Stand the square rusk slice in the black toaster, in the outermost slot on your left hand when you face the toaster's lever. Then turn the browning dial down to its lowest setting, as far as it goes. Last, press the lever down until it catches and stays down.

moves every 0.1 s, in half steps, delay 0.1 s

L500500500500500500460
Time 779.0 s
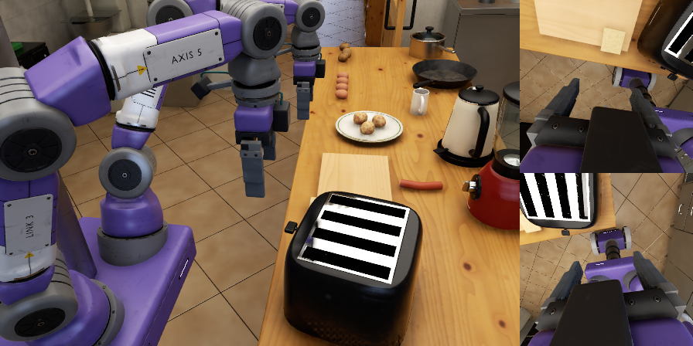C534 R496597392500600500481500402094e432551353 L522620497500600500481500402094e450557477

L500504500498498498460
L498512498494494497460
L495522497489488491500
L493534495482484486460
L489542493478480485460
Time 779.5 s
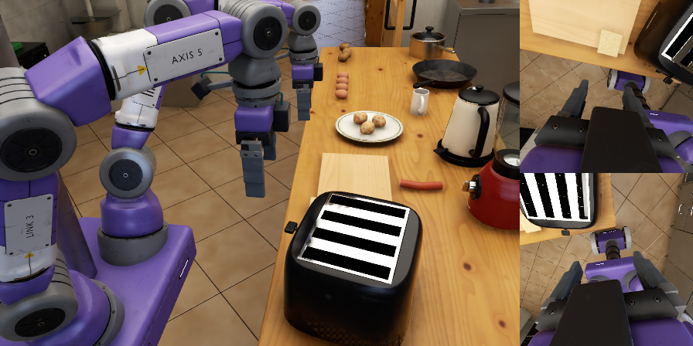C534 R496597392500600500482500402094e432551353 L522624496505600494487494401057e449557477

L489546493475478483472
L491544495475478481500
L491544495475478483500
L491544495475478483500
L491544495475478483500
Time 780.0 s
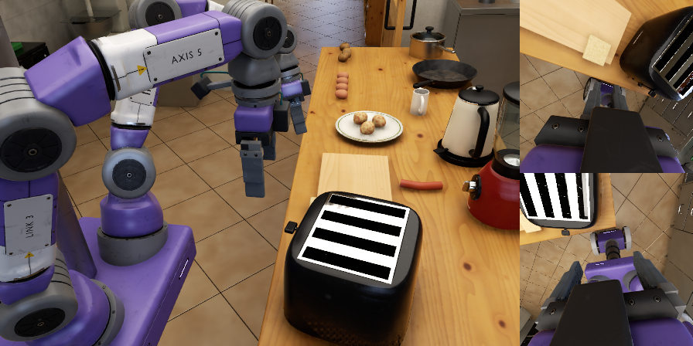C534 R496597392500600500482500402094e432551353 L519636494523594474505472404022e442556480

L491542495475478483500
L491542495475476483500
L491544495475476483500
L491544495475478483500
L494542497477478483500
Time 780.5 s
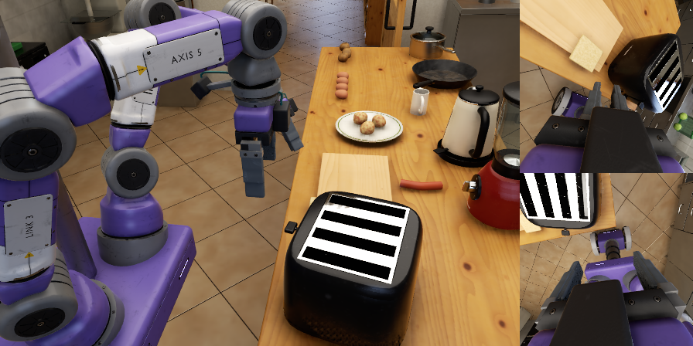C534 R496597392500600500482500402094e432551353 L517648493544581461519449416022e441556482

L494542499477478483500
L492542497475478481500
L490542497475478481500
L492540499475478483500
L492540499475478483500
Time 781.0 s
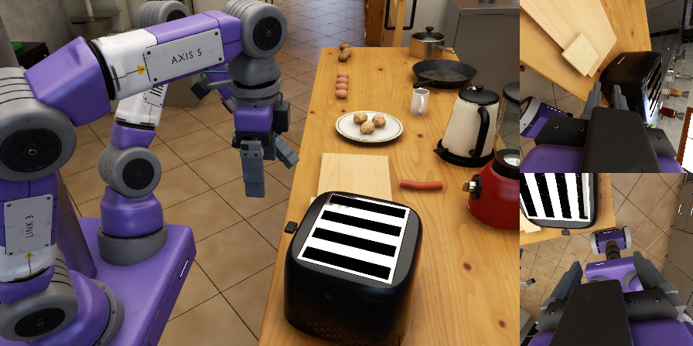C534 R496597392500600500482500402094e432551353 L515660492564562456524428435022e445561488

L492542499475476483500
L492542501475476483500
L490540503477478481500
L490540501477478481500
L492542501475478483500
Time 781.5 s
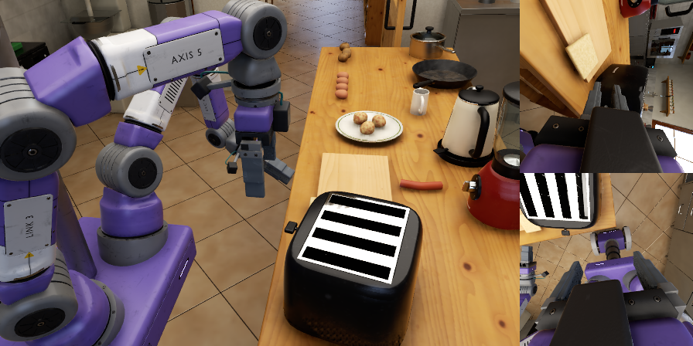C534 R496597392500600500482500402094e432551353 L512671493582541459523412458022e452573499

L492542501475478483500
L496544501475476483500
L502548502475476483500
L512552500475478483500
L520554499477480483500
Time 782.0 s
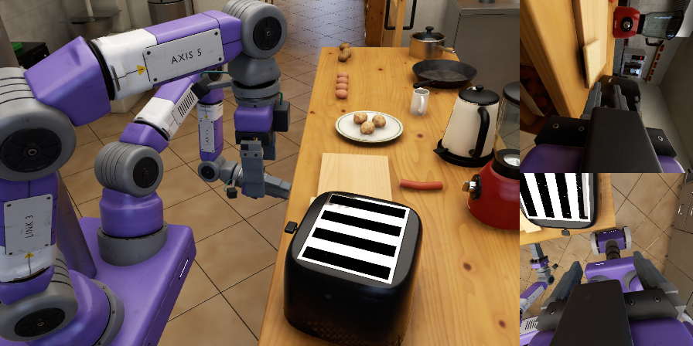C534 R495597392500600500482500402094e432551353 L512683493594519472515402484022e457595512

L520548499482482486500
L516534500487488492500
L510518499491494495500
L504508499
L500502500500498500500
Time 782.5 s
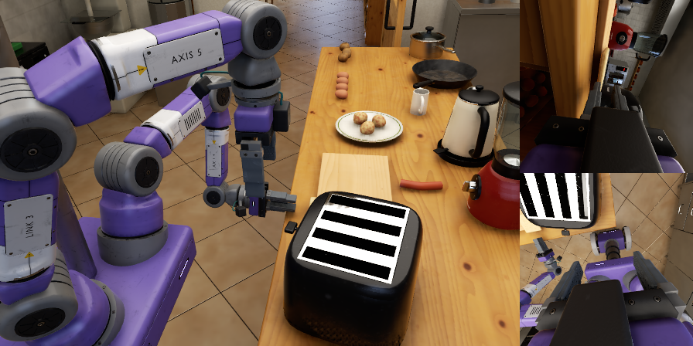C534 R496597392500600500482500402094e432551353 L516693493598507481506400499022e460615517

hold
hold
L506502499
L516506496
L529512494
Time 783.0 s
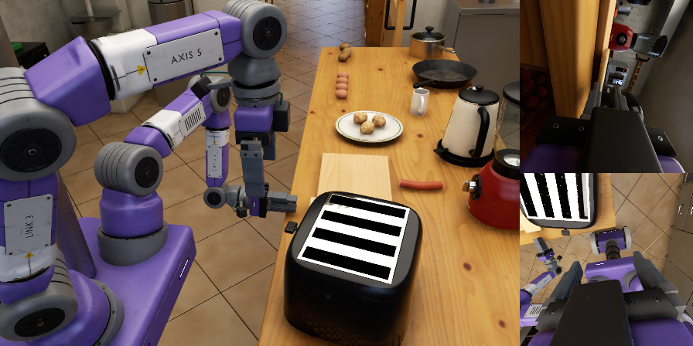C534 R495597392500600500482500402094e432551353 L517693493598507482507400499022e460615517

L537514493
L537512493
L533506493
L529502494
L524502497
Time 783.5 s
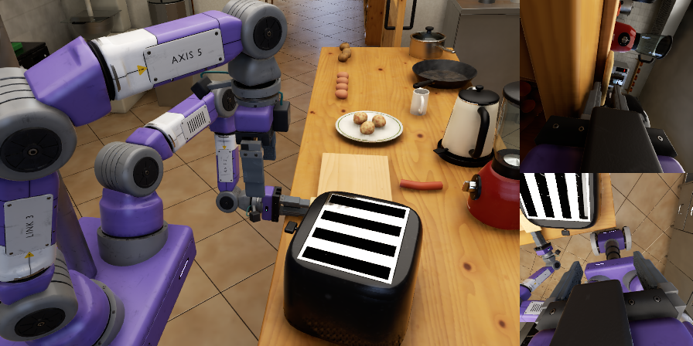C534 R496597392500600500482500402094e432551353 L526696491598507481506400499022e465618515

L516502498
hold
hold
L500500500500500500489
hold
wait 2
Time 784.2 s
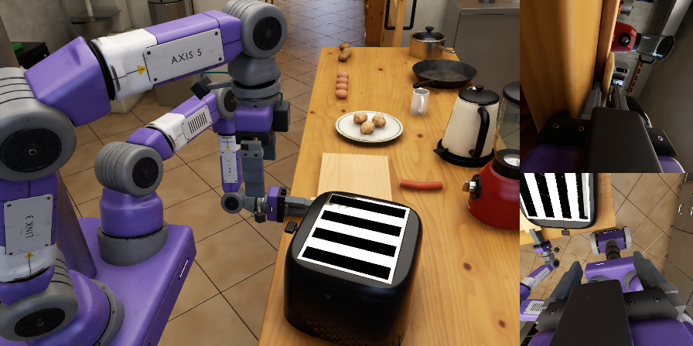C534 R496597392500600500482500402094e432551353 L529696490598507482507400499022e466619514

hold
hold
hold
hold
L500484500502502502500
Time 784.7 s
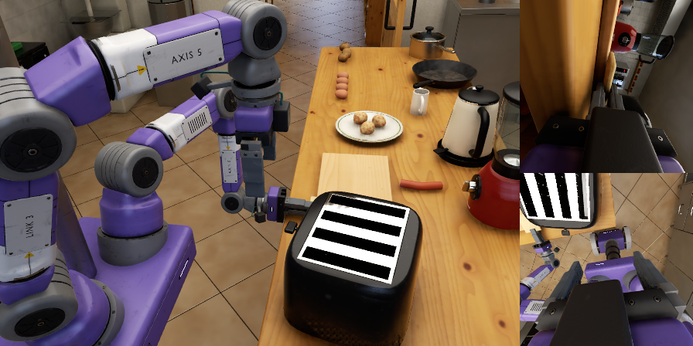C534 R496597392500600500482500402094e432551353 L529696490598507482506400499011e466619514

L500464498505504503500
L501438494509508505500
L505418489513512506500
L508404483518516510500
L509400477520520511500
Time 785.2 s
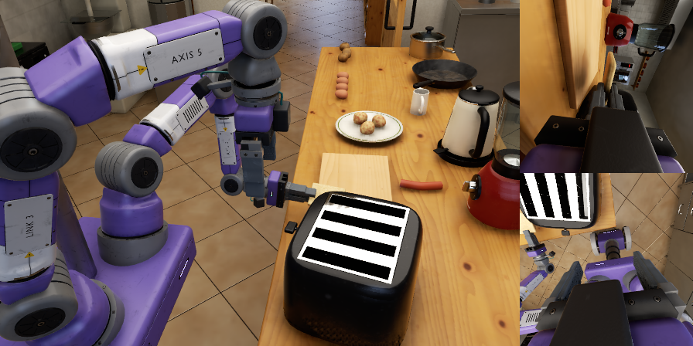C534 R496597392500600500482500402094e432551353 L529681489596513475511401490011e465603511

L509398475522522511500
L509398477522522511500
L509398477522520511500
L509400477522520513500
L509400477522522513500
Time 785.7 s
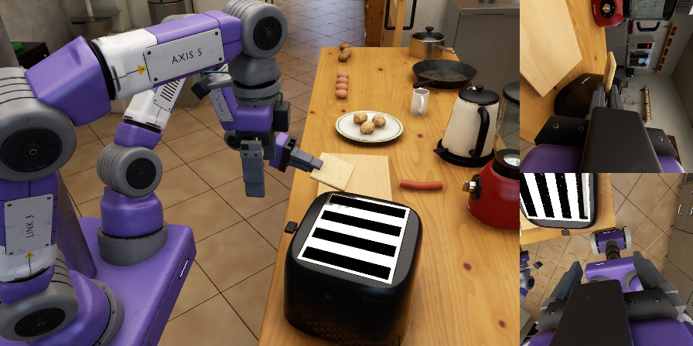C534 R496597392500600500482500402094e432551353 L531654482588529462517407467011e454570495

L511400476522522511500
L511406474524524513500
L511414474524524513500
L510428472524524513500
L512440470524524515500
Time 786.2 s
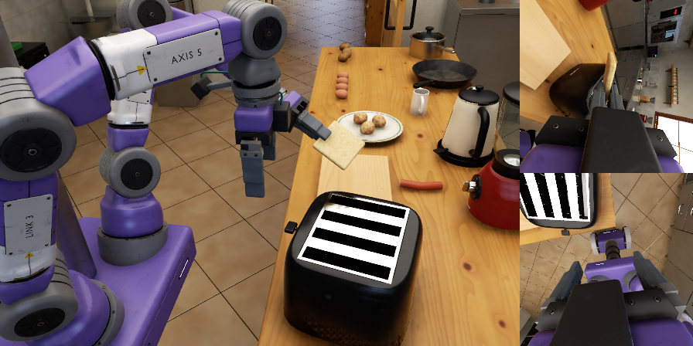C534 R495597392500600500482500402094e432551353 L534628475574549453518419444011e437555480

L512454472524524515500
L512466470524524515500
L510478470524524515500
L512488470526524513500
L512500470526524513500
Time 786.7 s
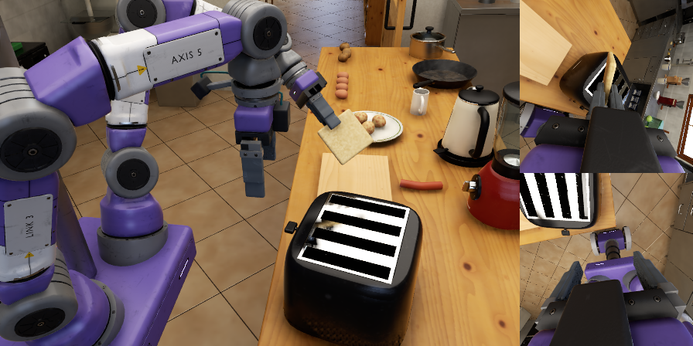C534 R496597392500600500482500402094e432551353 L537618467555569452512437423011e436553477

L512508470524524515500
L514514470524524515500
L514518468524524513500
L514520468526524513500
L512518470526524515500
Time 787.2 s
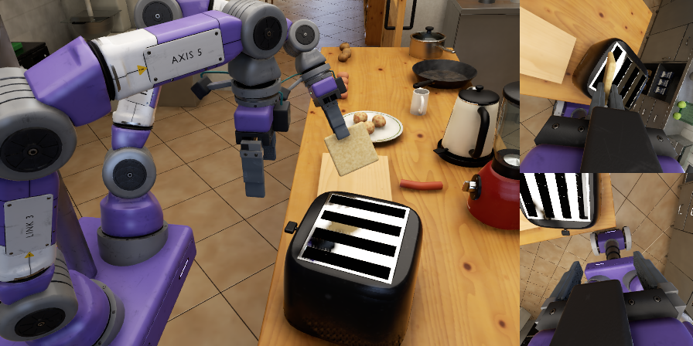C534 R496597392500600500482500402094e432551353 L541621459535585460499458409011e445556477

L512518470524524515500
L514518470524524513500
L514518472526524513500
L514516472526524513500
L514516472524524515500
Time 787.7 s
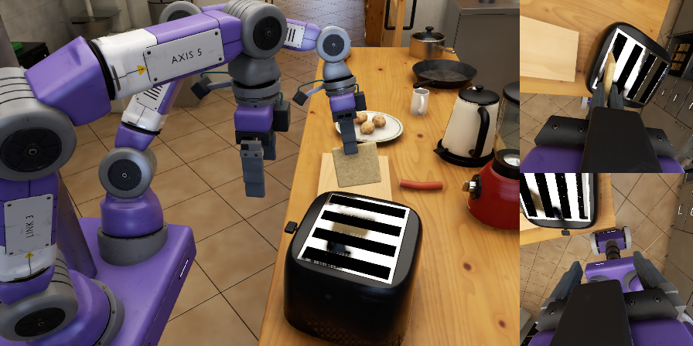C534 R496597392500600500482500402094e432551353 L544626451516596477482480404011e459560474

L514516472524524515500
L514516472524524513500
L513516474522522511500
L509512481518516510500
L507506489513510506500
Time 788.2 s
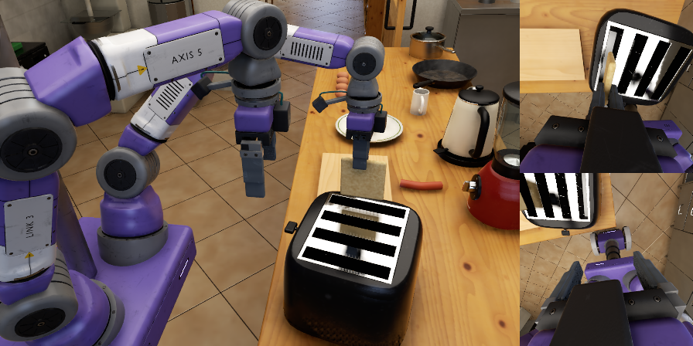C534 R496597391500600500482500402094e432551353 L548630443501600496463497407011e473567464

L503502495
L500500498500502500500
hold
L500500500
L502502500
L500512500
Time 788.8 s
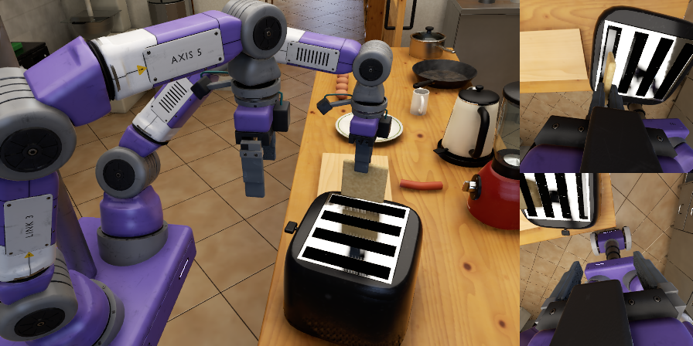C534 R496597392500600500482500402094e432551353 L548631442499600500459500409011e476569462

L498524502500500502500
L498542502
L500558500e508512511
L500562500
L500558500
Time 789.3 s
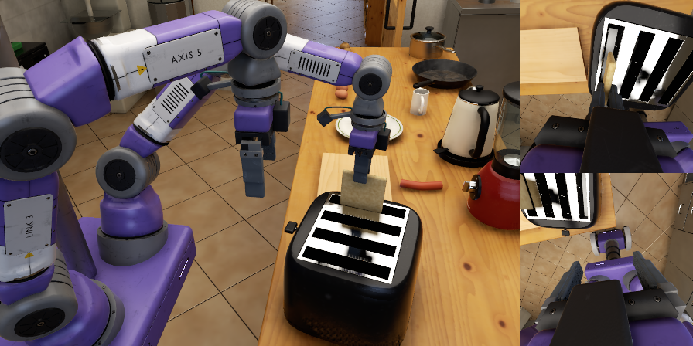C534 R496597392500600500482500402094e432551353 L548639442499600500459499409011e478571463

L500548500
L498536500
L498524500
L500516500502500500519
L500508500
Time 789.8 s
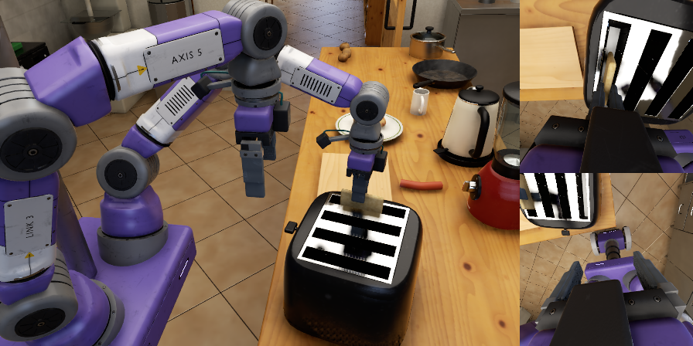C534 R496597392500600500482500402094e432551353 L548651442499600500460499409011e480573464

hold
L500500500
hold
hold
hold
hold
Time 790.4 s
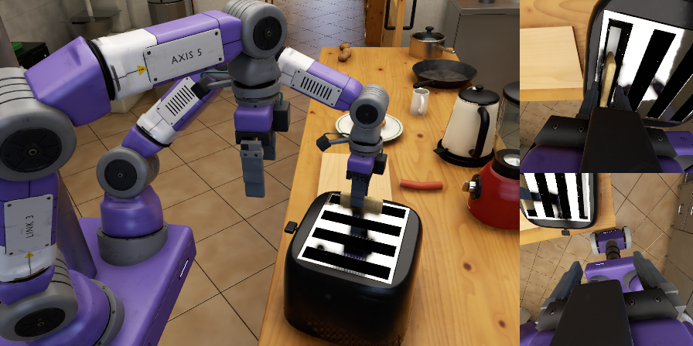C534 R496597392500600500482500402094e432551353 L548652443499600501460500409030e480573463

R499514506501502496460 L500484500498500500504
R498532514505504491460 L500466500
R496558527508508485460 L499440506
R497580537513512480500 L498424512502500500530
R496592543515514476460 L493434535
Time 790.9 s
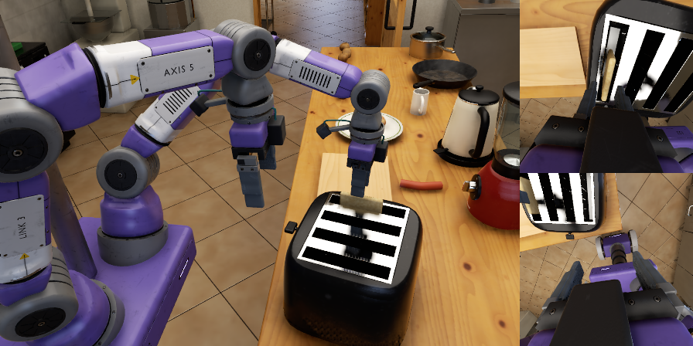C534 R495607396508600504477506403084e429550352 L548643443499600500460500409041e478571464

R496594545515514474463 L490454558500500500500
R496594547515514474500 L488472572
R498596547515514474500 L486482577
R498596545515514474500 L485486579
R496592541515514474500 L486486575
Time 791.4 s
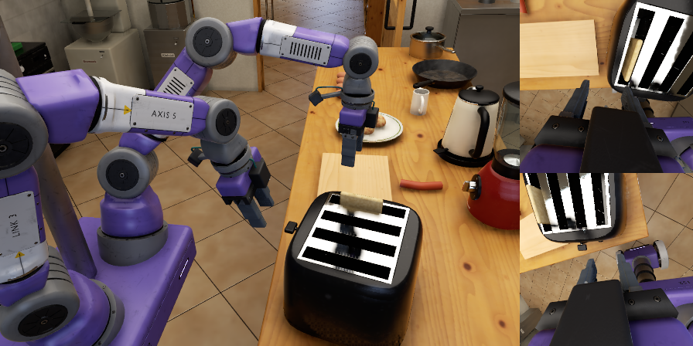C534 R495633408533593514468525409040e425549352 L545633460499600500459500409060e472568469

R495576535513512478500 L488488562
R496560531512508482500 L491492550
R499552524510506484500 L492492544
R499544520508506487500 L493494537
R500528514505506491500e476504576 L495496525
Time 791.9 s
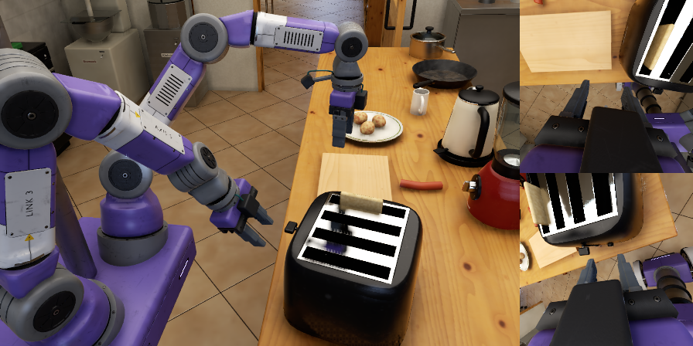C534 R494651416550584519466540415040e427549366 L542630475499600500459500409060e468567474

R499518510503504494500e479504555 L496496517
R498520502e495506535 L499496510
R494530499498502500500e536508495 L499498510
R496526503500502500500e570510452 L499498510
R505508507505504495500e575514431 L500498512
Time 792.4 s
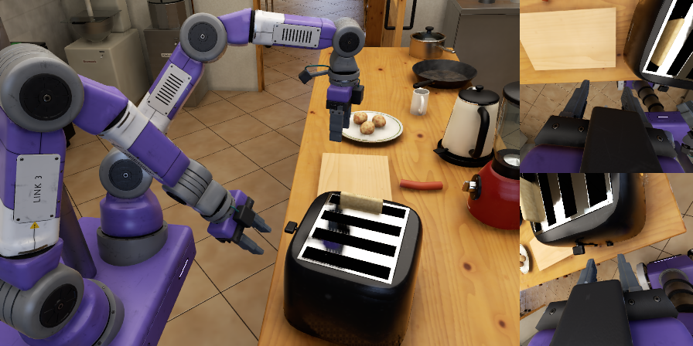C534 R493659418553583519465542416040e426550378 L541629480499600501459500409060e468567475

R505504507505502493500e568520440 L497498510
R501510506503502494500e564524455 L496498513
R499512508503502495500e563530461 L498498512
R501514508503502495500e563534463 L500498512
R501516508503500495500e564542467 L499498510
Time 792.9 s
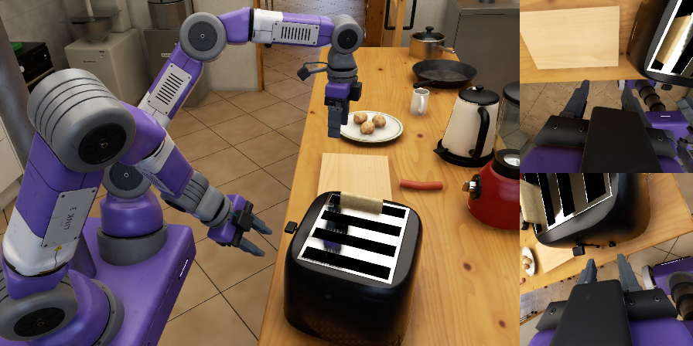C534 R494661420558579520465546418040e445556364 L541629483499600501459500409060e467567476

R501514508503502495500e566548465 L498498512
R501526510505504493500e595584458 L496498515
R504542516506506487500e625634456 L496496517
R506550517510508484500e621664471 L499496518
R506552517512508484500e595670487 L498498516
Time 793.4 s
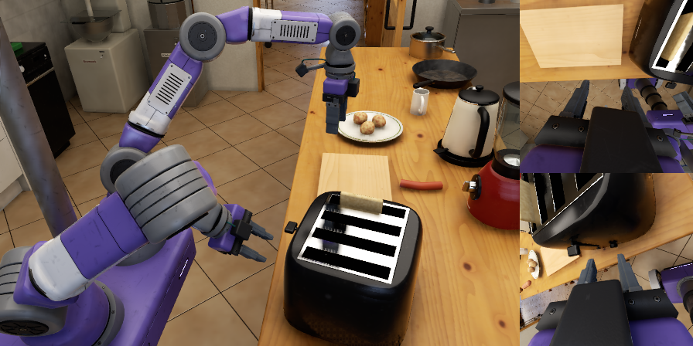C534 R494669422565573521466552422040e468576353 L540628487499600501459500409060e467567477

R508562517511510480500e575682502 L497498510
R510576517513512478500e552688513
R510570511511510480500e526648515
R507550507508508485500e510598513
R503528504e501552508 L498500500
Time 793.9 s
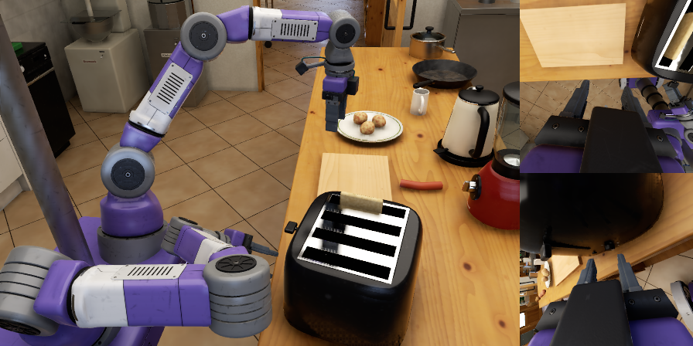C534 R498685426578559521468565431040e486621353 L540628488499600501459500409060e467567478

hold
R500502500500500498500
R500502500
hold
R500500500500498500496
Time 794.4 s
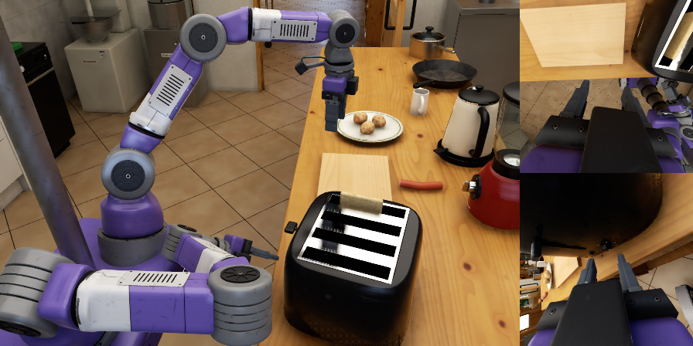C534 R498688426580557520469567432040e486628354 L540627488499600501459500409060e467568478

R506506501
R515512504
R521518507
R525522507
R525522507
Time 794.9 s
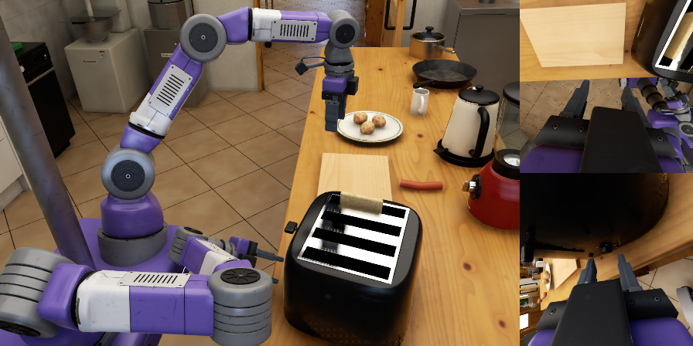C534 R501690427580557521470567432036e486629353 L540628489499600501459500409060e467568478

R523518507
R517512506
R508506503
R504504501
hold
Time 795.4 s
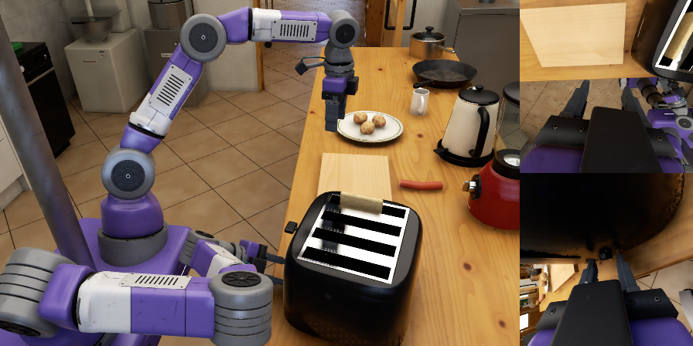C534 R506694428580557521470567432036e486631353 L540628489499600501459500409060e467568478

R502502500
R504502501500500500496
hold
hold
R500500500
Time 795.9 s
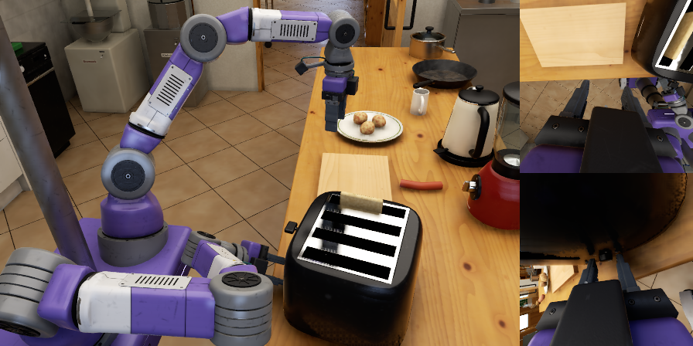C534 R507695429580557521470567432032e486631353 L540628489499600501459500409060e467568478

R500500500500500500496
hold
R500500500500500500496
hold
R500500500500500500496
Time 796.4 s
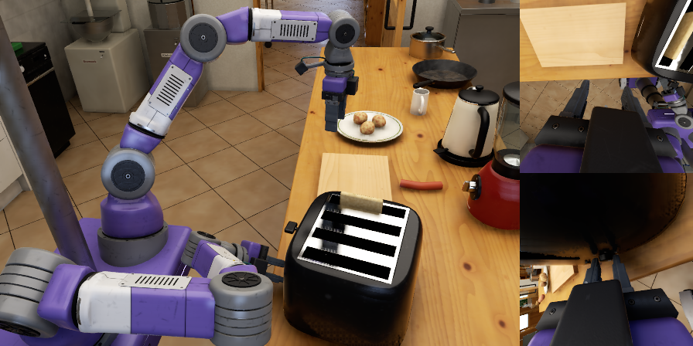C534 R507695429580557521470567432024e486631353 L540627488499600501459500409060e467568478

hold
hold
R500500500494500503500
R500500500485500506496
R500500500475500512500
R500500500470500514500
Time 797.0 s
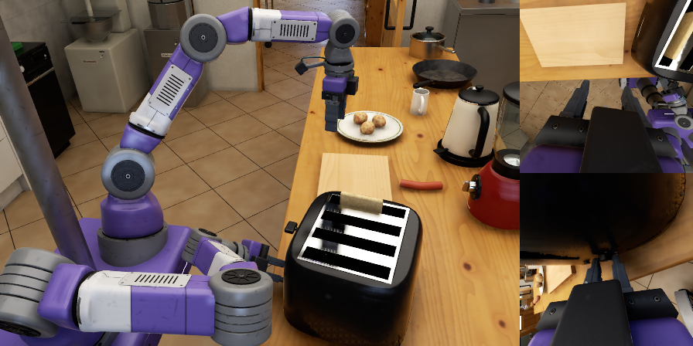C534 R507695428578560517468562429023e486629355 L540627488499600501459500409060e467568478

R500500500466500515500
R500500498465500513500
R500500498465500513500
R500500498466498515500
R500500500471498512500
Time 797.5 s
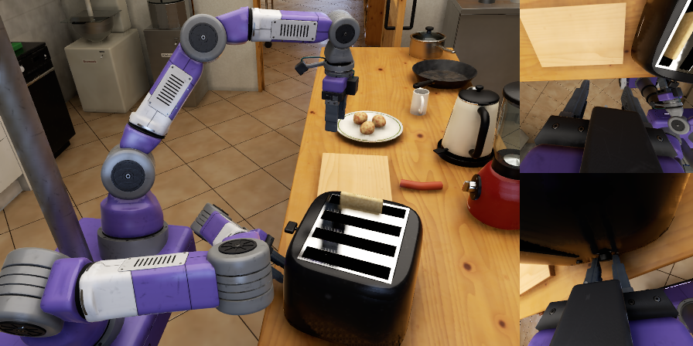C534 R506695428569573496461532414023e486623365 L540628489499600501459500409060e467568478

R500500500481500507500
R500500500488500504500
R500500500490500503500
R500500500488500504500
R500500500487500506500
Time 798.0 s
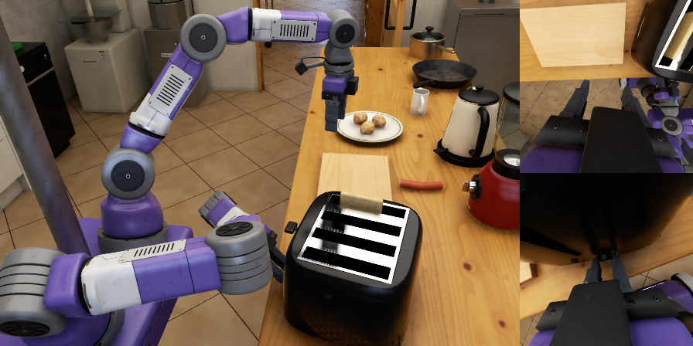C534 R506695427563576483459513410023e485621371 L540627488499600501459500409060e467568478

R500500500481500509500
R500500500473500512500
R500500498467500513500
R500500498464498515500e487494552
R500500498464498515500e483488555
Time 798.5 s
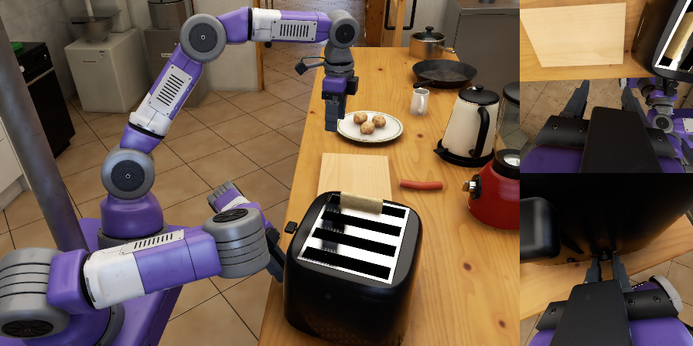C534 R506695427555576466459490409023e484620379 L540627488499600501459500409060e467568478

R500500498466500515500e477480564
R500500498466500515500e471480569
R500500498466500515500e469488567
R502500498471500510500e473496552
R502500500481498507500
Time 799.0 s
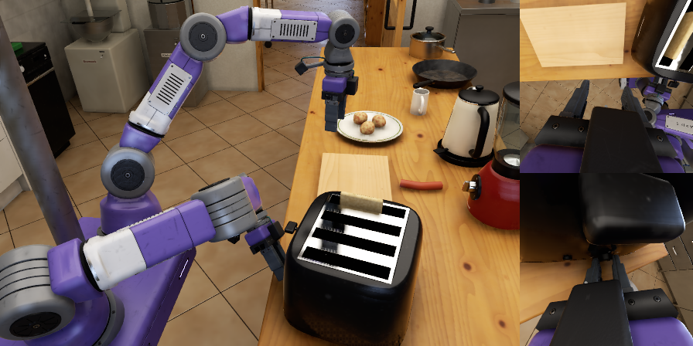C534 R505695427544569442464454419023e478616397 L540627489499600501459500409060e467567478

R502500500489498506500e487500524
R502500500491500505500
R502500500488500504500e487502520
R502500500488500504500
R502500500481500507500e475506536
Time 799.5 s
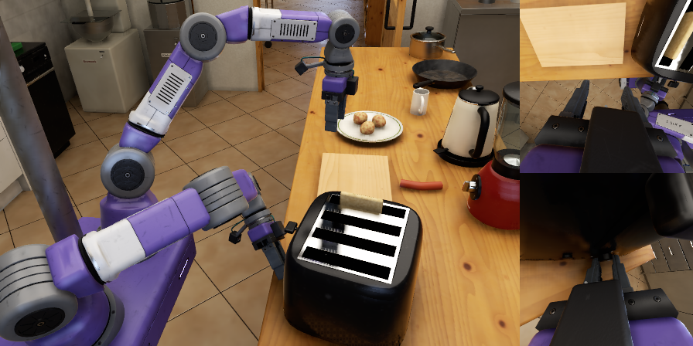C534 R505695426540562433467441426023e474617404 L540627488499600501459500409060e467567478

R502498498471500512500e465516551
R500498498466498515500e459528556
R502498498465498513500e457538554
R502498498465500513500e456548548
R502498498467500513500
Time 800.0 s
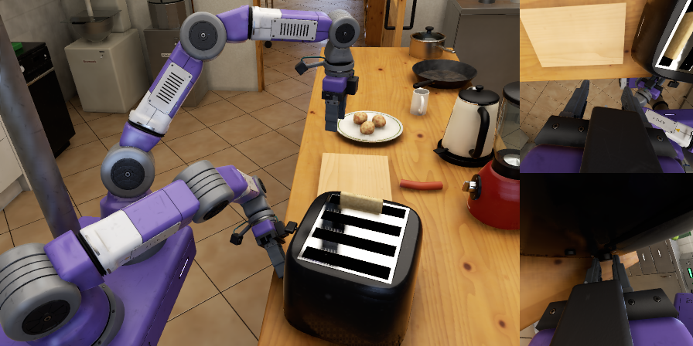C534 R505694426534547419475421444023e465623417 L540627489499600501459500409060e467567478

R502498498473498510500e470554528
R502498500479498509500 Le499500504
R502498500487498506500
hold
hold
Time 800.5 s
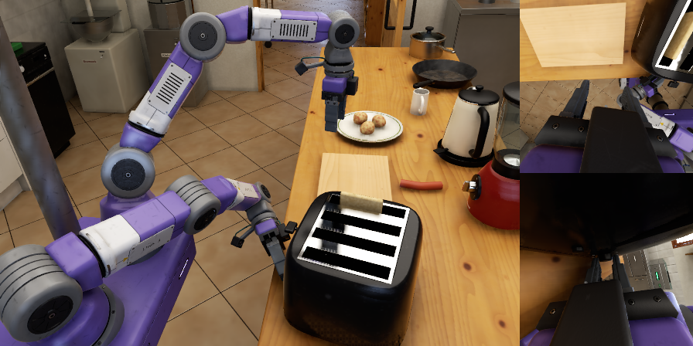C534 R505694426530531410483409463023e457635423 L540628489499600501460500409060e467567479

hold
R502500500500500500513
hold
hold
hold
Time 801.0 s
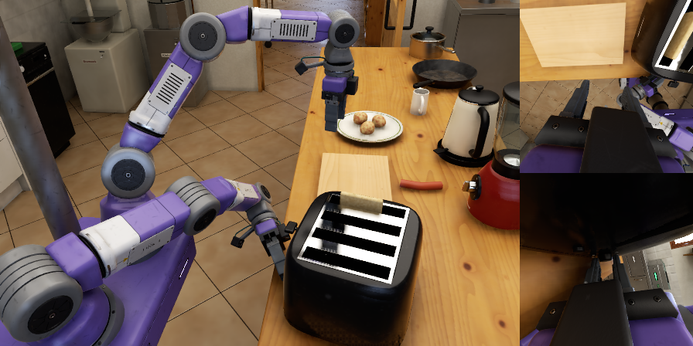C534 R505694426530531410484409463032e457636423 L540627489499600501459500409060e467567479

hold
hold
R494500501
R483494506502500498500e489478512
R474480516505498495471e481454521
R471452524511494490500e475414522 Le500498500
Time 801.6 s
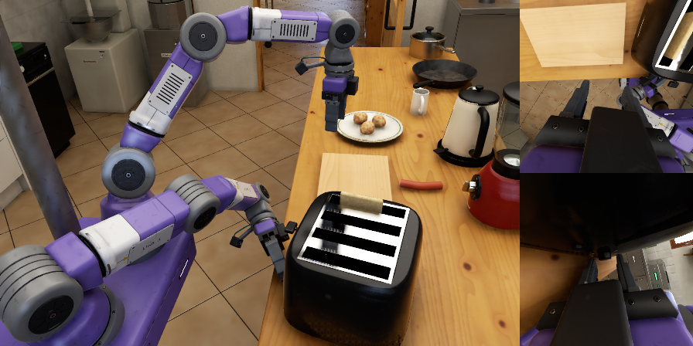C534 R504694426530531410483409462036e456634424 L540628488499600501460500409060e467567479

R475426526516490486500
R489410524520488481500
R505400522524488481500
R511398521524488481500
R515402518523488479500
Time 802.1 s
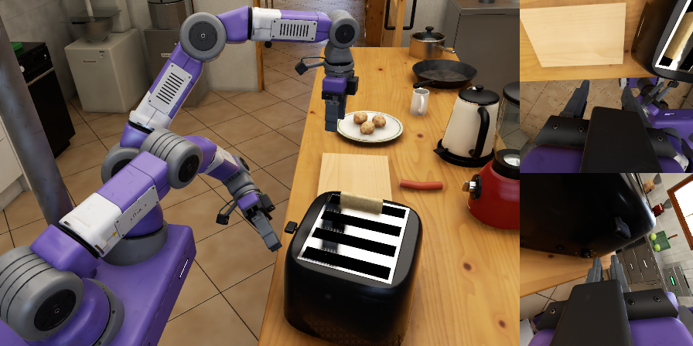C534 R500674433544539419475419447011e451605425 L540628488499600501459500409060e467567479

R529418508521486479500
R540444498520488481500
R535482493512494488500
R522514495505496493500
R510534499502498498500
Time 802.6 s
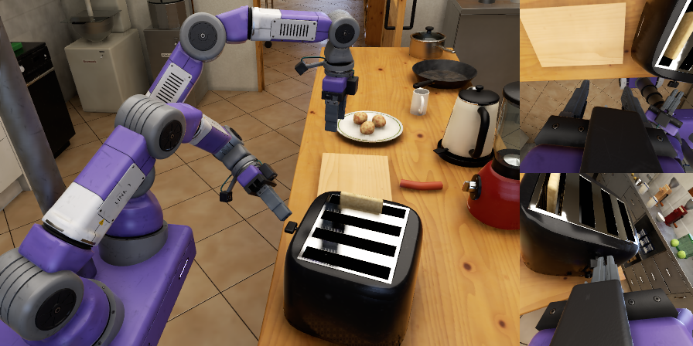C534 R507656434559544432469435431005e447587418 L540627488499600501459500409060e467567479

R502542500e513526506
R500550500
R500556500
R500554500
R500548500
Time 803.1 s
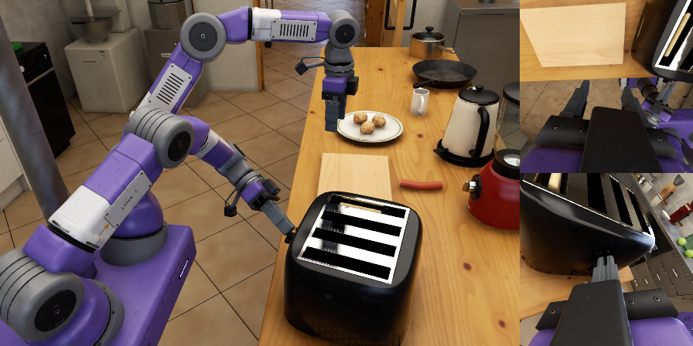C534 R509668434560544433468436430004e450594421 L540627488499600501459500409060e467567479

R500538500
R500530500
R502520500
R500514500
R500508500
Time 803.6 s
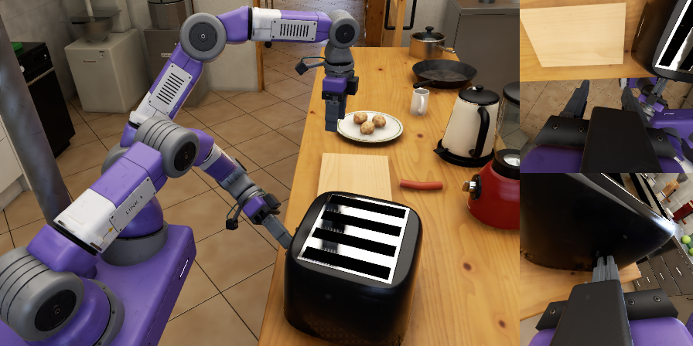C534 R509677434560544433468436430004e451601423 L540627489499600501459500409060e467567479

hold
hold
hold
Re517504490
Re533510479
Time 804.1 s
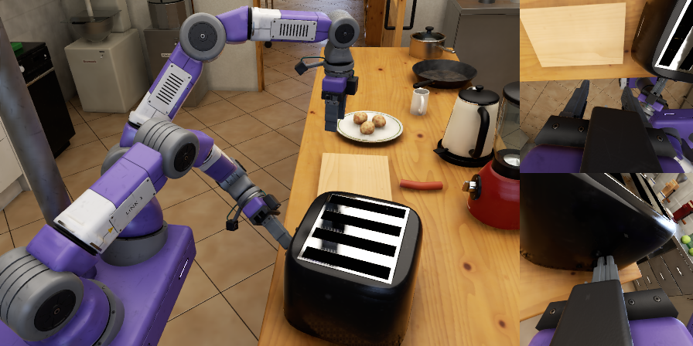C534 R509677434560543433468436430004e451601424 L540627488499600501459500409060e467567479

Re539514474
R500508498e539516472
Re539520472
R500504500500500502540e535520473
R496492501500500502540e518504483
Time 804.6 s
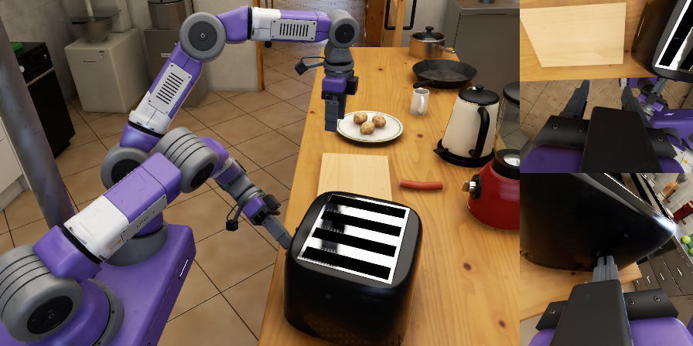C534 R509677434560543433468436430004e460604417 L540627489499600501459500409060e467567479

R485476506500500502540e494480499
R454462520500500500540e473466512
R428456532500500500540e468468517
R414460536500500500537e464474519
R416466536e463482523
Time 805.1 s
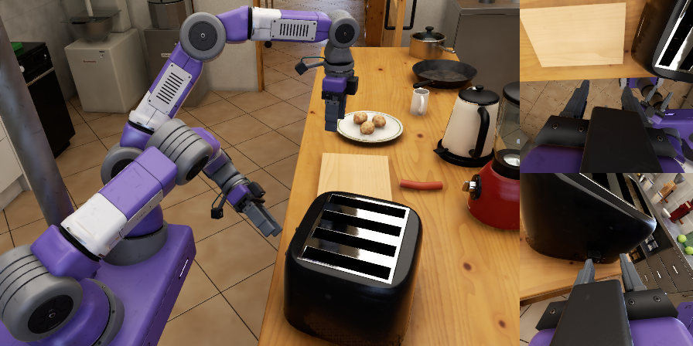C534 R497669439560544433469436430055e458600418 L540627489499600501459500409060e467567479

R433476529e470490518
R456484520e487498508
R481492509
R496498501
hold
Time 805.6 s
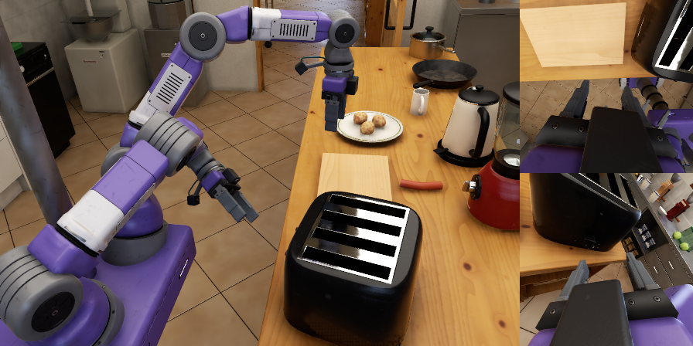C534 R485664445560544433469436430070e452598421 L540627489499600501459500409060e467567479

hold
hold
hold
hold
hold
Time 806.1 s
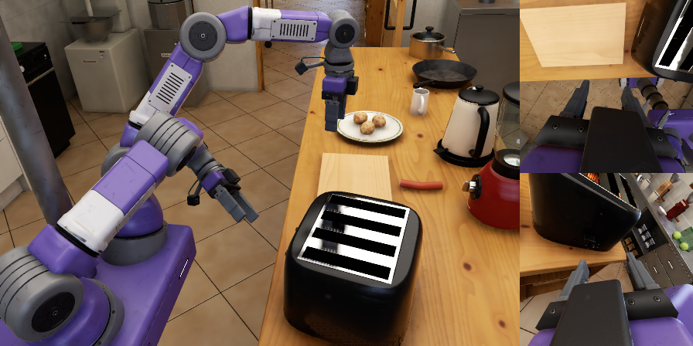C534 R485664444560544433469436430070e452598421 L540627489499600501459500409060e467567479

hold
hold
hold
hold
hold
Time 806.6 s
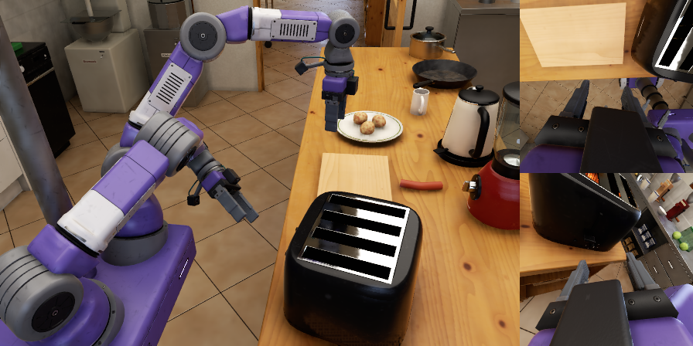C534 R485664444560544433469436430070e452598421 L540627489499600501459500409060e467567479

done
